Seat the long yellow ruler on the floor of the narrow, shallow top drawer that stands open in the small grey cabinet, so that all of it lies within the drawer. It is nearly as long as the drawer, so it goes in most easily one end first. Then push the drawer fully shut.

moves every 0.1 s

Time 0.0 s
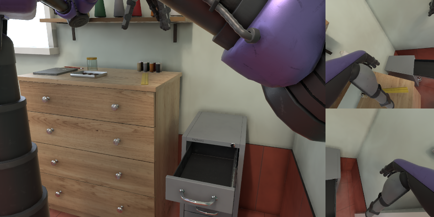C517 R596513429500600500590500544168t526482716i537682718m507683719r478684713l451681680e542504313 L481489544500600500410500455168t526519716i537318718m507317719r478316713l451319680e377471608

R499499499 L499499499
L499499499
R499500500
Re498498504 L498500499e500502498
Le498500498
Re497495502 Le497498498
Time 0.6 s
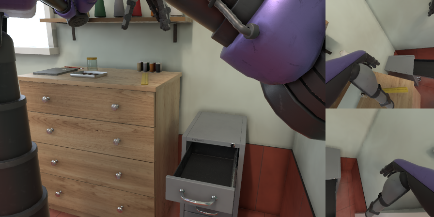C517 R596513430500600500590500544168t526482716i537682718m507683719r478684713l451681680e541503313 L481489544500600500410500456168t526519716i537318718m507317719r478316713l451319680e376471608

Re496495502 Le497498498
Re495493501 Le496496497
Re495492500 Le495495497
Re494491500 Le494494497
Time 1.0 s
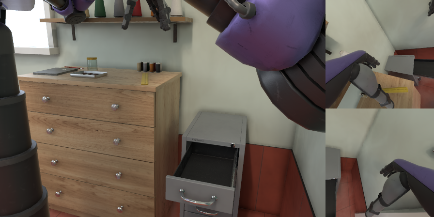C517 R596513429500600500590500544168t526482716i537682718m507683719r478684713l451681680e539500311 L481489544499600500410500456168t526519716i537318718m507317719r478316713l451319680e373467608

R498500499e493490500 L499500499e493493497
Re493489500 Le493492497
Re493489500 Le493492497
Re493488501 Le493491496
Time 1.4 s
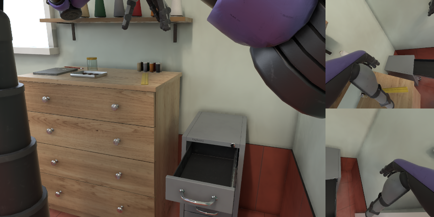C517 R596513429500600500590500544168t526482716i537682718m507683719r478684713l451681680e536495309 L481489544499600500410499456168t526519716i537318718m507317719r478316713l451319680e368462607

Re493487501 Le493490496
Re493487501 Le493490496
Re493487501 Le493490496
Re493487502 Le494490496
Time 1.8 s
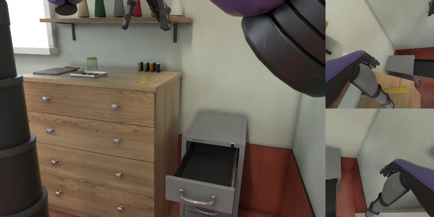C517 R596513429500600499590501544168t526482716i537682718m507683719r478684713l451681680e532489307 L481489544499600500410499456168t526519716i537318718m507317719r478316713l451319680e364456606

Re494487502 Le495490496
Re494487503 Le496490496
Re494487503 Le496490496
Re494487504 Le496489496
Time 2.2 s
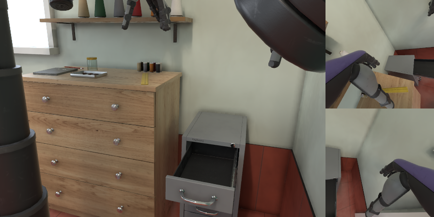C517 R596513429500600499590501544168t526482716i537682718m507683719r478684713l451681680e529483305 L481489544499600500410499456168t526519716i537318718m507317719r478316713l451319680e360450605

R499498499e494486504 Le497489496
Re495485504 Le497489496
Re495486504 L498498500e498489496
Re496488505 Le499491496
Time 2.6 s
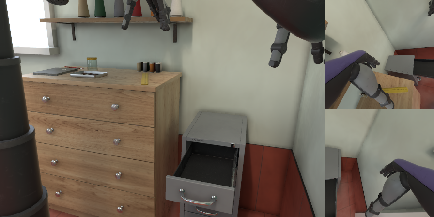C517 R596513429500600499590501544168t526482716i537682718m507683719r478684713l451681680e526477303 L481489544499600500410499456168t526519716i537318718m507317719r478316713l451319680e356444604

Re497490506 Le501494496
Re498492507 Le503496496
Re499493507 Le504497497
Re500494508 Le505498497
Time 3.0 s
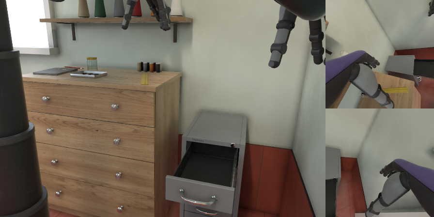C517 R596513429500600500590500544168t526482716i537682718m507683719r478684713l451681680e524473302 L481489545499600500410500456168t526519716i537318718m507317719r478316713l451319680e354440603

R499497500
Re501497509 Le507501498
hold
hold
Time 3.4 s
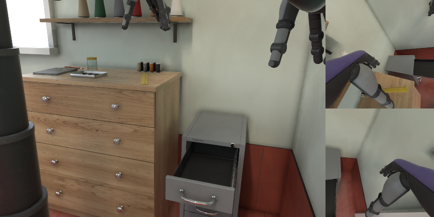C517 R596513430500600500590500544168t526482716i537682718m507683719r478684713l451681680e524472302 L481489545500600500410500455168t526519716i537318718m507317719r478316713l451319680e353438603

hold
hold
hold
Lm500502500
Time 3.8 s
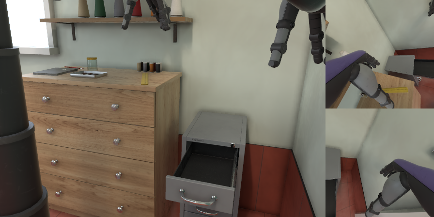C517 R596513430500600500590500544168t526482716i537682718m507683719r478684713l451681680e524472302 L481489544500600500410500455168t526519716i537318718m507317719r478316713l451319680e353438603

Li497500500m500526499r500514502l500503502
Li493500500m500570477r500565492l503535511
Li491500499m502592438r503606446l509589496
Lm504569419r504586412l512604448
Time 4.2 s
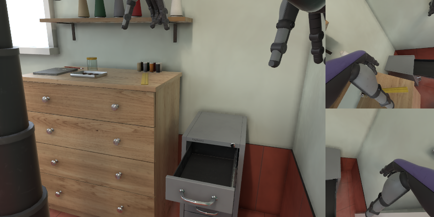C517 R596513430500600500590500544168t526482716i537682718m507683719r478684713l451681680e524472302 L481489544499600500411499455136t526519716i530318718m508394690r479393697l455368691e353438603

Lm503530442r503537421l507563419
Li499500500l502518438
Lm500501493r501500490l501500478
Lr501500496l501500496
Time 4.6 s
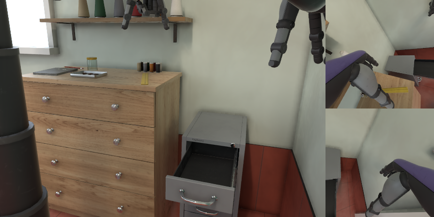C517 R596513429500600500590500544168t526482716i537682718m507683719r478684713l451681680e524472302 L481489544500600500411500455122t526519716i527318717m511424631r482430618l462433609e353438603

L499500500t500495501i500512502m500500499l501498495
L498504501500502500500t500488502i500519502
L497510503500504499500t500488501i500516501l501499497
L497516505500505499500t499487500i499512500
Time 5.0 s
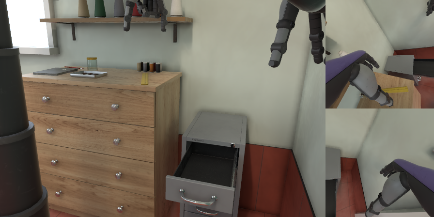C517 R596513429500600500590500544168t526482716i537682718m507683719r478684713l451681680e524472302 L480491545500600501409500458101t527507718i527336720m511424630r483430616l463431605e351438603

L496520506499506499500t499490500i499512500
L496523507499507498500t500489500i500512500
L495526508499507498500t500488500i500511500
L494527508499507498500t500489500i500512500
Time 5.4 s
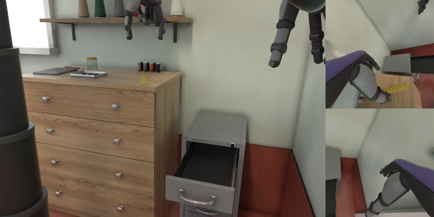C517 R596513429500600500590500544168t526482716i537682718m507683719r478684713l451681680e524472302 L480500548500600500405500468079t526493718i526351719m511424630r483430616l463431605e342435604

L495527508499507498500t500490500i500512500
L496527507499507497500t500490500i500512500
L496527508500506497500t500490500i500512495
L495526507500505498500t500490500i500512488
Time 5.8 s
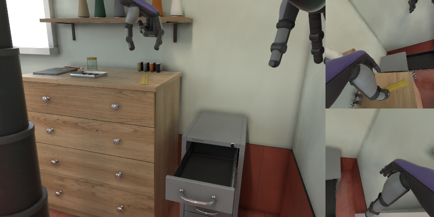C517 R596513429500600500590500544168t526482716i537682718m507683719r478684713l451681680e524472302 L479512551501600499402501479057t526479718i526368718m511424630r483430616l463431605e334433603

L496525506500505498500t500490500i502512481
L496526505499505498500t500490498i502511484
L496526505499504498500t500489492i501503492
L496525505500503498500t501489486i501503498
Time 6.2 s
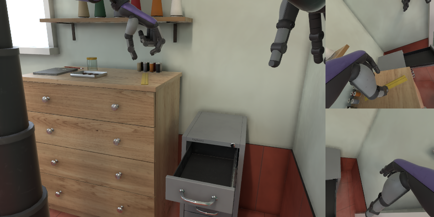C517 R596513429500600500590500544168t526482716i537682718m507683719r478684713l451681680e524472302 L478524553502600498401502487036t527465715i529382698m511424630r483430616l463431605e330433603

L497524504500503498500t502490483e506508498
L497524503500503499500t502490488i500501500e507510498
L497523503500503499500t501492500i501507498m500500497r500499498l500500498
L496524503t499504504i500501500m500499500r500499500l500500499
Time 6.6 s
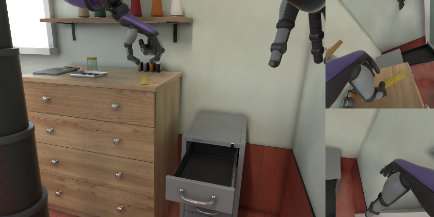C517 R596513429500600500590500544168t526482716i537682718m507683719r478684713l451681680e524472302 L477534555503600498400503492022t529452700i529385698m511424629r483430615l463431604e329434602

L497523502500501499500t500501497m500500501r500500501
L498522501500501499500t500499493l501500501
L498521501t501496494
L498520500t501494498i501508497m500500497r500499497l501500498
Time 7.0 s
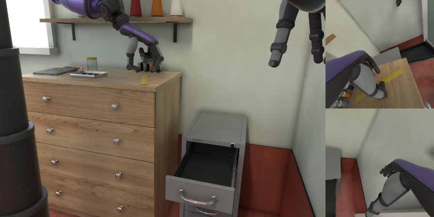C517 R596513429500600500590500544168t526482716i537682718m507683719r478684713l451681680e524472302 L477544556503600497400503494022t529453696i529384698m511424630r483430616l463431604e329438600

L498517500500500499500t501499500i500501500m500499500r499500500l500501500
L498513499t500495499i500505499m500500499r500500498l500500499
L499509500t500501500i499496501m500500502r500500501l500500501
hold
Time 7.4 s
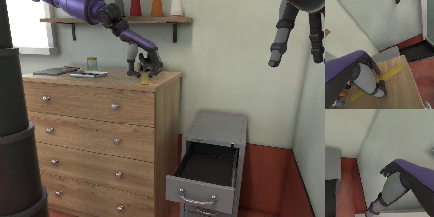C517 R596513429500600500590500544168t526482716i537682718m507683719r478684713l451681680e524472302 L477550556504600497400503495016t529448695i530388697m511424629r483430614l463432603e329441599

hold
L498499499
L498500499501500500500t500501500
hold
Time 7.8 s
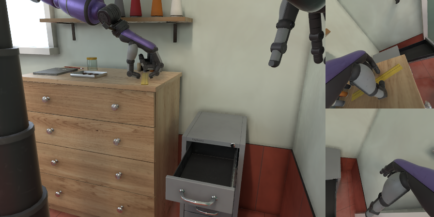C517 R596513429500600500590500544168t526482716i537682718m507683719r478684713l451681680e524472302 L477550556504600497400504494021t529451695i529384697m511424630r483430615l463432604e329441599

hold
hold
hold
L498499500
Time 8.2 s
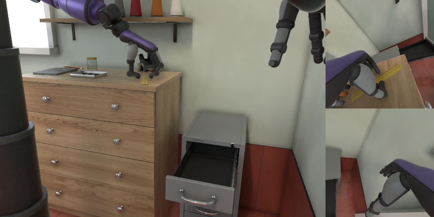C517 R596513430500600500590500544168t526482716i537682718m507683719r478684713l451681680e524472302 L477550556504600498400503494021t529451695i529384698m511424630r483430615l463432604e329441599

hold
L498499499
L498499499
hold
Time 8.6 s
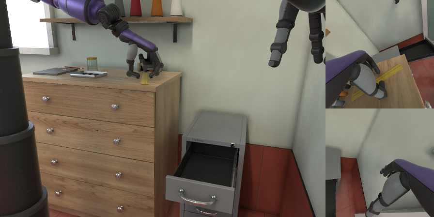C517 R596513430500600500590500544168t526482716i537682718m507683719r478684713l451681680e524472302 L477550556504600498400504494021t529451695i529384697m511424630r483430615l463432604e329441599

hold
L498501499
L498502499
L498503499
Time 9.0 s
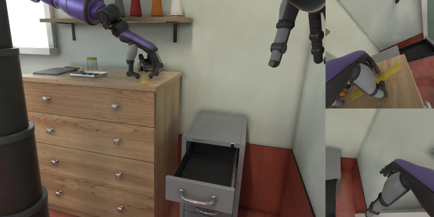C517 R596513430500600500590500544168t526482716i537682718m507683719r478684713l451681680e524472302 L476551556504600498400503494021t529451695i529384698m511424630r483430615l463432604e329441599

L498504498
L498504498
L499503499
L499502500
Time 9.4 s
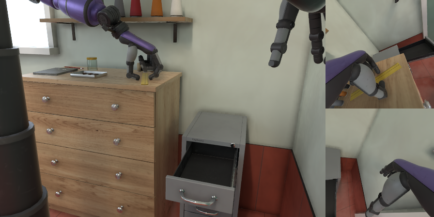C517 R596513429500600500590500544168t526482716i537682718m507683719r478684713l451681680e524472302 L476552555504600498400504494021t529451695i529384698m511424630r483430615l463432604e329442598

L498502499
L498503499
L498504499
L499499499i500500501
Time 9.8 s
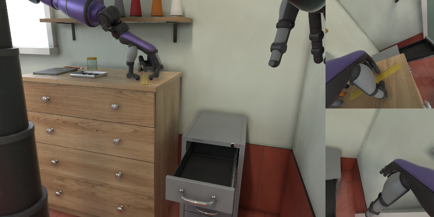C517 R596513429500600500590500544168t526482716i537682718m507683719r478684713l451681680e524472302 L477553555504600498400504494021t529452695i529384697m511424630r483430615l463432604e329443598

hold
hold
hold
hold
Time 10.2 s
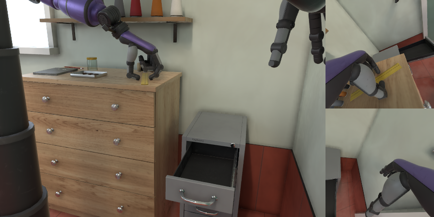C517 R596513429500600500590500544168t526482716i537682718m507683719r478684713l451681680e524472302 L477552555504600498400504494021t529452695i529384698m511424630r483430615l463432604e329443598

L498500500i500501500
Lt500494500i500506500
hold
L498501500i500505500
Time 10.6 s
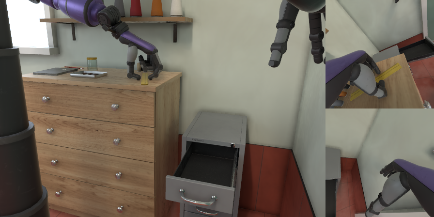C517 R596513429500600500590500544168t526482716i537682718m507683719r478684713l451681680e524472302 L477552555504600498400504494015t529447695i529388698m511424630r483430615l463432604e329442598

Lt500498500i501506500
Lt500498500
Lt500498500i501505500
L498501499t500497500i500505500
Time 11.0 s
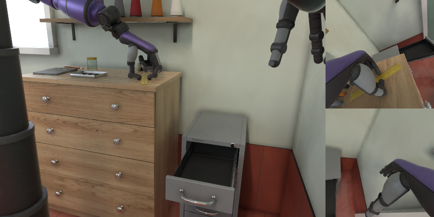C517 R596513429500600500590500544168t526482716i537682718m507683719r478684713l451681680e524472302 L477552556504600498400504494010t529445696i530392698m511424630r483430615l463432604e329442598

Lt500500499i500502499m500499500
Lt500498499i500504498m500499496r500499496l501499497
Lt501496498i501506497m500501494r500500495l501499495
Lm500501494r500500495
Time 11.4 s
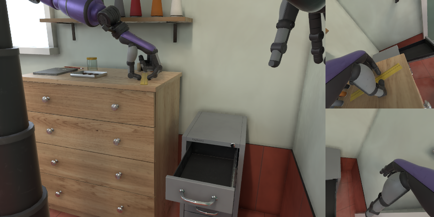C517 R596513429500600500590500544168t526482716i537682718m507683719r478684713l451681680e524472302 L477552555504600498400504494011t529445695i530393698m511424626r483429612l463431601e329443598

Lt501494499i501507498m500500494r500500495l501499496
Lm500500494r500499495l501499496
L498498499t501492498i501509497m500500495r500499495l501499496
L498492499t501490497i502511496m500500495r499499495l500499496
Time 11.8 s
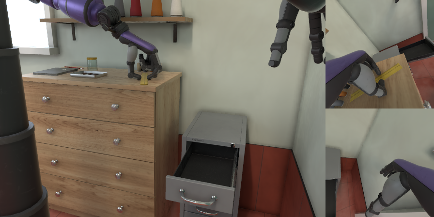C517 R596513429500600500590500544168t526482716i537682718m507683719r478684713l451681680e524472302 L476552555504600498400503494010t529445696i530394698m511425618r483429606l463429596e329442598

L499482500t501489496i502511495m500500495r499499495l500499496
L499469500t501488496i502512495m500499495r499499495l500499496
L503462494r500498496l500499497
L511465479499501500500m500498497l500499497
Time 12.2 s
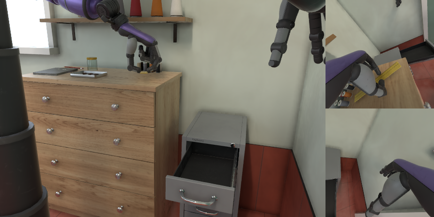C517 R596513430500600500590500544168t526482716i537682718m507683719r478684713l451681680e524472302 L477541555505600498400504494011t529445696i530394699m511423612r483428600l462428590e328438600

L519475465499502501500m500498498r499497498
L525489455499502501500
L529497451499503501500e551541487
L529501450499503500500e552540484
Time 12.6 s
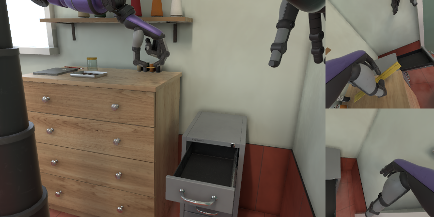C517 R596513429500600500590500544168t526482716i537682718m507683719r478684713l451681680e524472302 L487535538503600496400503497012t529445696i530394699m511422610r482425598l461427589e341448597

L529500450499503499500e550537481
L528501450499502499500e549536478
L527501450499502499500
L528501450498503499500
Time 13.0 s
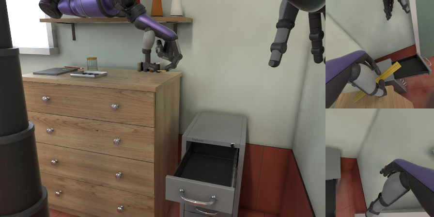C517 R596513429500600500590500544168t526482716i537682718m507683719r478684713l451681680e524472302 L500536517502600495400502500012t529445696i530394699m511422610r482425598l461427589e360463589

L528502451498503499500
L528503451498503498500
L527506451499502498500e544522471
L526511452499502498500
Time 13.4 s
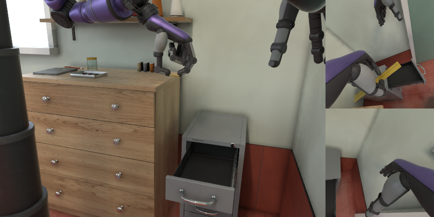C517 R596513429500600500590500544168t526482716i537682718m507683719r478684713l451681680e524472302 L512538496501600492400502504012t529445696i530394699m511422610r482425598l461427589e378474578

L526516454499502498500
L525523456498502498500
L523529459498502498500
L520535463498502497500
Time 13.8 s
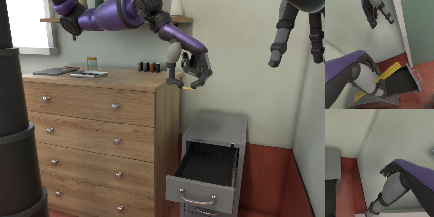C517 R596513429500600500590500544168t526482716i537682718m507683719r478684713l451681680e524472302 L523548478500600491400500508012t529445696i530394699m511422610r482425598l461427589e393482563

L517540467e516516469
L514544471
L513547475499500496500
L511550479498501497500
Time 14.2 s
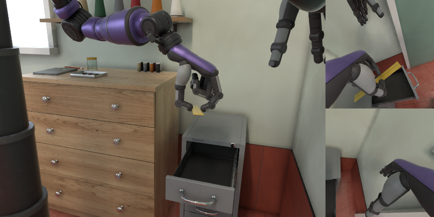C517 R596513429500600500590500544168t526482716i537682718m507683719r478684713l451681680e524472302 L531566465500600490400500510012t529445696i530394699m511422610r482425598l461427589e399489550

L509551481
L508550483e506513472
L507544485499499496500
L505532490
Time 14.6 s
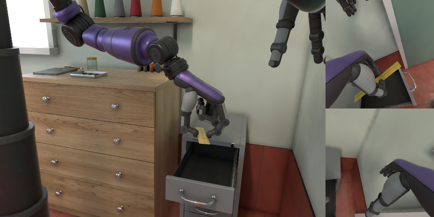C517 R596513429500600500590500544168t526482716i537682718m507683719r478684713l451681680e524472302 L536587457499599489401500511012t529445696i530394699m511422610r482425598l461427589e403493539

L502521493
L500510498
L498503500500500497500
hold
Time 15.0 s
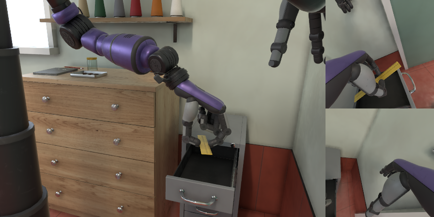C517 R596513429500600500590500544168t526482716i537682718m507683719r478684713l451681680e524472302 L537593454501599488401503511012t529445696i530394699m511422610r482425598l461427589e402495535

L498500501
hold
hold
L499509500
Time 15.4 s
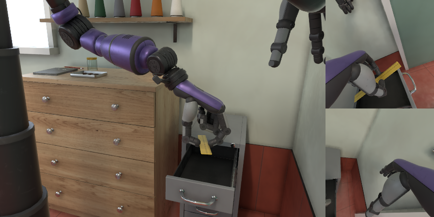C517 R596513429500600500590500544168t526482716i537682718m507683719r478684713l451681680e524472302 L537593455502599488401504511012t529445696i530394699m511422610r482425598l461427589e401496535

L500521501
L500534503
L501539505499501500500e513499487
L503536511e515497491
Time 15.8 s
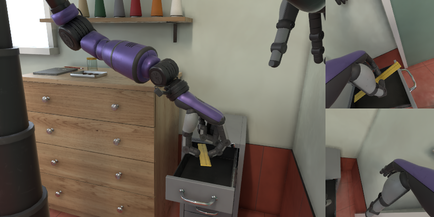C517 R596513429500600500590500544168t526482716i537682718m507683719r478684713l451681680e524472302 L538606456500599488401502513012t529445696i530394699m511422610r482425598l461427589e403497531

L506528519e515495494
L506522523
L507518523501499498500
L505519517504499498500
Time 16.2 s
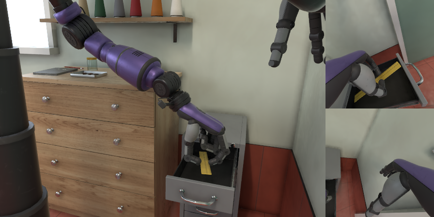C517 R596513429500600500590500544168t526482716i537682718m507683719r478684713l451681680e524472302 L541617464501599488401502513012t529445696i530394699m511422610r482425598l461427589e407495531

L503523508507499498500
L500525501508500497500
L499525499508499497500
L498522499507499497500
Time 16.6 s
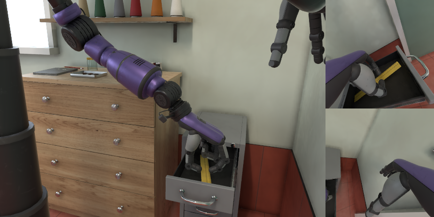C517 R596513429500600500590500544168t526482716i537682718m507683719r478684713l451681680e524472302 L542628467502600496401502513012t529445696i530394699m511422610r482425598l461427589e409497522

L497518498505499498500
L498515499504500498500
L499513499
L499508500
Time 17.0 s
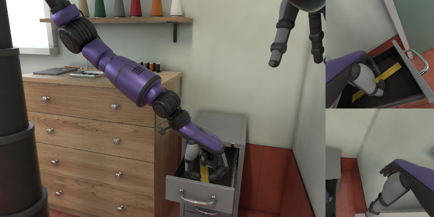C517 R596513429500600500590500544168t526482716i537682718m507683719r478684713l451681680e524472302 L542635467503600501401503513012t529445696i530394699m511422610r482425598l461427589e410499514

L499502500501499499500
hold
hold
L499498500500500500500
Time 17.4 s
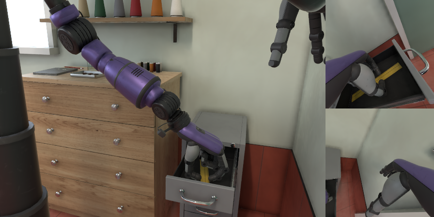C517 R596513429500600500590500544168t526482716i537682718m507683719r478684713l451681680e524472302 L542636467504600502401504513012t529446696i530394698m511422610r482425598l461427589e409500513

hold
hold
hold
hold
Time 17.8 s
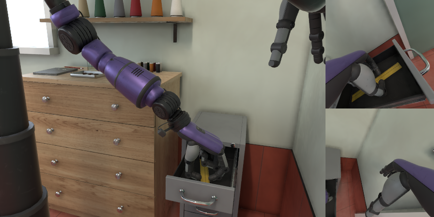C517 R596513429500600500590500544168t526482716i537682718m507683719r478684713l451681680e524472302 L542635467504600501401504513012t529445696i530394699m511422610r482425598l461427589e409499513

hold
Lt500490497i502510496
Lt500496499i501504499r501500500l499500500
Lt500501500i500499500
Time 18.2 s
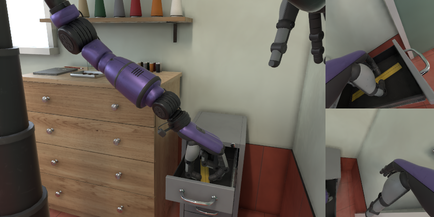C517 R596513429500600500590500544168t526482716i537682718m507683719r478684713l451681680e524472302 L542635467504600501401504513012t529445696i530394699m511422610r482425598l461427589e409499513

Lt500502500i499498500
Lt500504500i499496500
Lt500508500i499491500m500501506r500501503l500500502
Lt500504499i499493499m500501510r500502507l502503508
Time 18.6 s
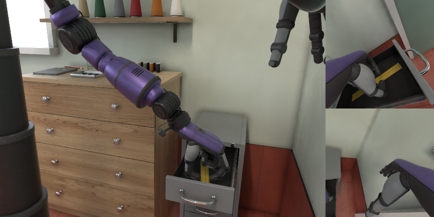C517 R596513429500600500590500544168t526482716i537682718m507683719r478684713l451681680e524472302 L542635467504600501401504513019t529450696i529389699m511422611r483426599l460427589e409499513

Lm500501510r500505508l503505508
Lm500500510r500502510l501501506
L498496499m500501509r500501508l500500505
L497492498501500500500m500501507r499499506l500499505
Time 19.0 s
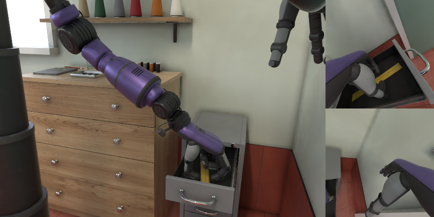C517 R596513429500600500590500544168t526482716i537682718m507683719r478684713l451681680e524472302 L542635467504600501401504513022t529452695i529385698m511423626r483429611l461430599e409499514

L496482497504501499500r499500504l501500503
L496471494506502499500l501500502
L496459491509502499500r500500502l501501502
L496453488511503499500m499499501r500500501e505496506
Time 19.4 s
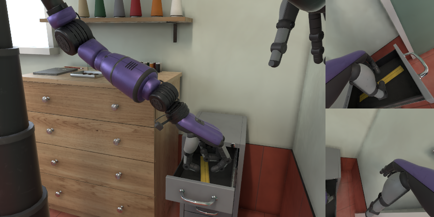C517 R596513430500600500590500544168t526482716i537682718m507683719r478684713l451681680e524472302 L541623466507599509401505514021t529452695i529384698m511424629r483429615l462431603e403501518

L493454479514504499500l501501502e509496498
L490459472516504499500m500500501e513498486
L486471459518504499500e515501471
L483482453519504499500
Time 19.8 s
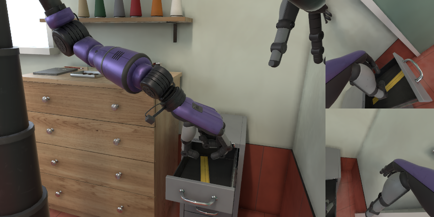C517 R596513430500600500590500544168t526482716i537682718m507683719r478684713l451681680e524472302 L538605456512595529402506520021t529451695i529384698m511424630r483429616l463432604e402502515

L481492448520505499500
L480497445519505499500e527495450
L479503444519504498500e529491447
L481508448518504497500e522492439
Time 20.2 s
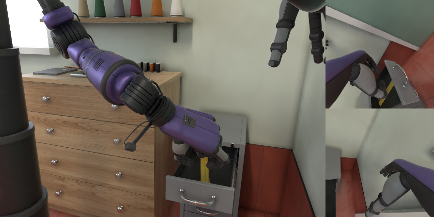C517 R596513430500600500590500544168t526482716i537682718m507683719r478684713l451681680e524472302 L530603436518583552404504527021t529452695i529384698m511424630r483429616l463432604e408503495

L485520458515504499500e512493436
L489530470512504500500e505492438
L494536488507503500500e505491452
L497536500502503499500e507491469
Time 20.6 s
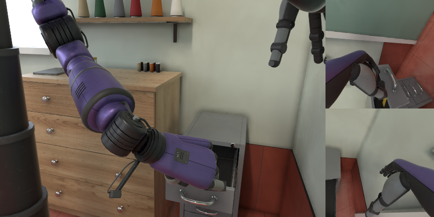C517 R596513429500600500590500544168t526482716i537682718m507683719r478684713l451681680e524472302 L526614424521570568405499530021t529451695i529384698m511424630r483429616l463432604e411499467

L502526512499503499500e507495493
L503514516e506500510
L503505513497501501500e505501515
L501502507
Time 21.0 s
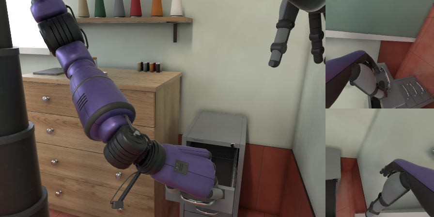C517 R596513430500600500590500544168t526482716i537682718m507683719r478684713l451681680e524472302 L528622429522570568405500531021t529451695i529384698m511424630r483429616l463432604e412499465

hold
hold
hold
hold
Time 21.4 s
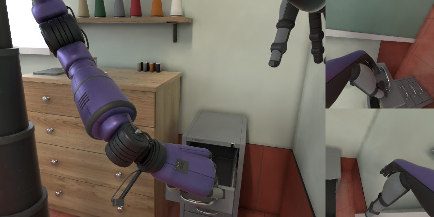C517 R596513429500600500590500544168t526482716i537682718m507683719r478684713l451681680e524472302 L528622429522570567405500532021t529451695i529384698m511424630r483429616l463432604e412499467

hold
L500498500
hold
hold
hold
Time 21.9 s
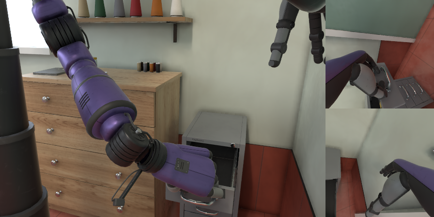C517 R596513429500600500590500544168t526482716i537682718m507683719r478684713l451681680e524472302 L528622429522570567405500532021t529451695i529384698m511424630r483429616l463432604e412499467

L501498506500501500500
L504497513
L507497520
L508498526
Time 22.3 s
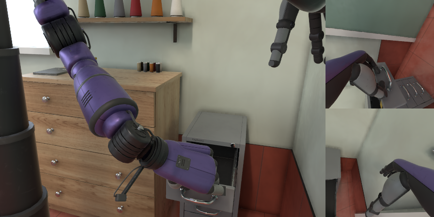C517 R596513430500600500590500544168t526482716i537682718m507683719r478684713l451681680e524472302 L530621433523571567406500533021t529452695i529385698m511424630r483429616l463432604e412500472

L511499537
L515499546
L518499554
L518499555
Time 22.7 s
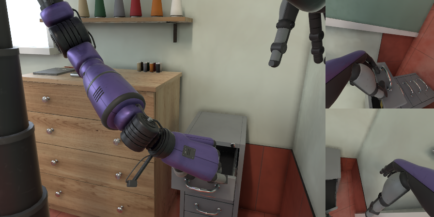C517 R596513429500600500590500544168t526482716i537682718m507683719r478684713l451681680e524472302 L536621450523571567406499533021t529451695i529385697m511424630r483429616l463432604e413501485

L517499554e512493531
L517499554t499500501e513492529
L518499555e512491526
L518499555t499500501e511491523
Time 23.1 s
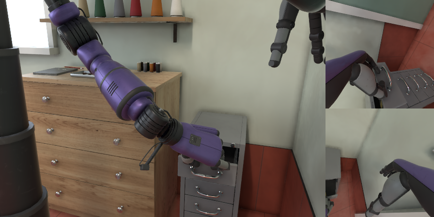C517 R596513429500600500590500544168t526482716i537682718m507683719r478684713l451681680e524472302 L543621471523571567406499533021t529451696i529385698m511424630r483429616l463432604e415499499

L517499555i500499501e512490521
L517499553500500499500e512490519
L516499550e512490516
L514499544e512491512
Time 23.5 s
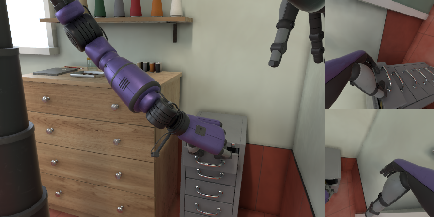C517 R596513429500600500590500544168t526482716i537682718m507683719r478684713l451681680e524472302 L550621493523571567405499532021t529451696i529385698m511424630r483429616l463432604e417496510

L510498533i499499500e511492505
L506498523e510494500
L503498515e510495496
L502499510i500501500
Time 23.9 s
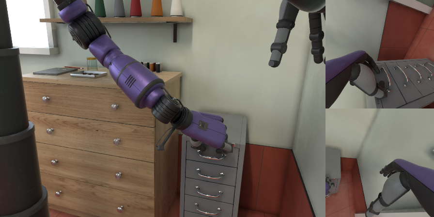C517 R596513429500600500590500544168t526482716i537682718m507683719r478684713l451681680e524472302 L554621504523571567405500532021t529451696i529384698m511424630r483429616l463432604e418494515

L501498506
L500498502t500500499
Lt500500499
hold
L499498500
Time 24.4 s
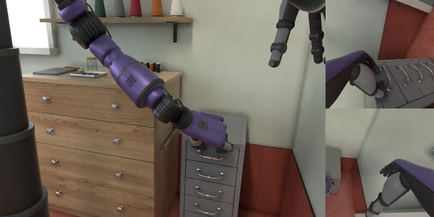C517 R596513429500600500590500544168t526482716i537682718m507683719r478684713l451681680e524472302 L554621505523571567406500533021t529451695i529385698m511424630r483429616l463432604e418494516

L496496492
L493493482i500500499
L490489472
L488485468
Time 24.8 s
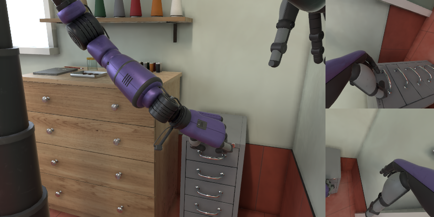C517 R596513429500600500590500544168t526482716i537682718m507683719r478684713l451681680e524472302 L551618497524571566406501533021t529451695i529384697m511424630r483429616l463432604e417495515

L487480466501499500500
L488476467
L489475470e505499491
L490477472
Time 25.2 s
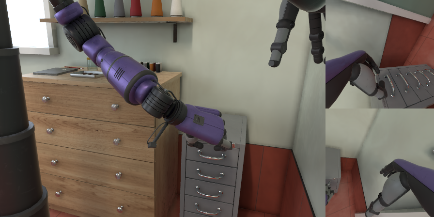C517 R596513429500600500590500544168t526482716i537682718m507683719r478684713l451681680e524472302 L547608484524571566405501533021t529451695i529384697m511424630r483429616l463432604e413497516

L492481477
L494487483
L497493492
L499497497
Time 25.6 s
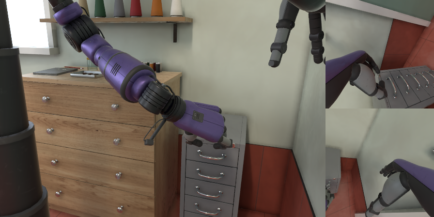C517 R596513429500600500590500544168t526482716i537682718m507683719r478684713l451681680e524472302 L545603478523571567405501532021t529451695i529384697m511424630r483429616l463432604e413497514

hold
hold
hold
hold
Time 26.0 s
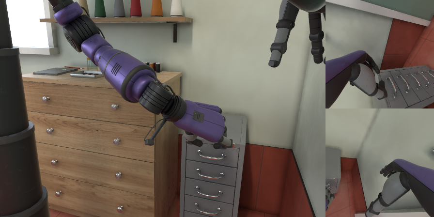C517 R596513429500600500590500544168t526482716i537682718m507683719r478684713l451681680e524472302 L545603478523571567405500532021t529451695i529384697m511424630r483429616l463432604e413497514

hold
hold
hold
hold
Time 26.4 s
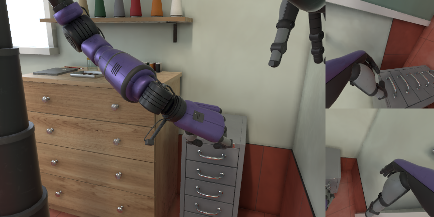C517 R596513429500600500590500544168t526482716i537682718m507683719r478684713l451681680e524472302 L545603478523571567405500532021t529451695i529384697m511424630r483429616l463432604e413497514

done
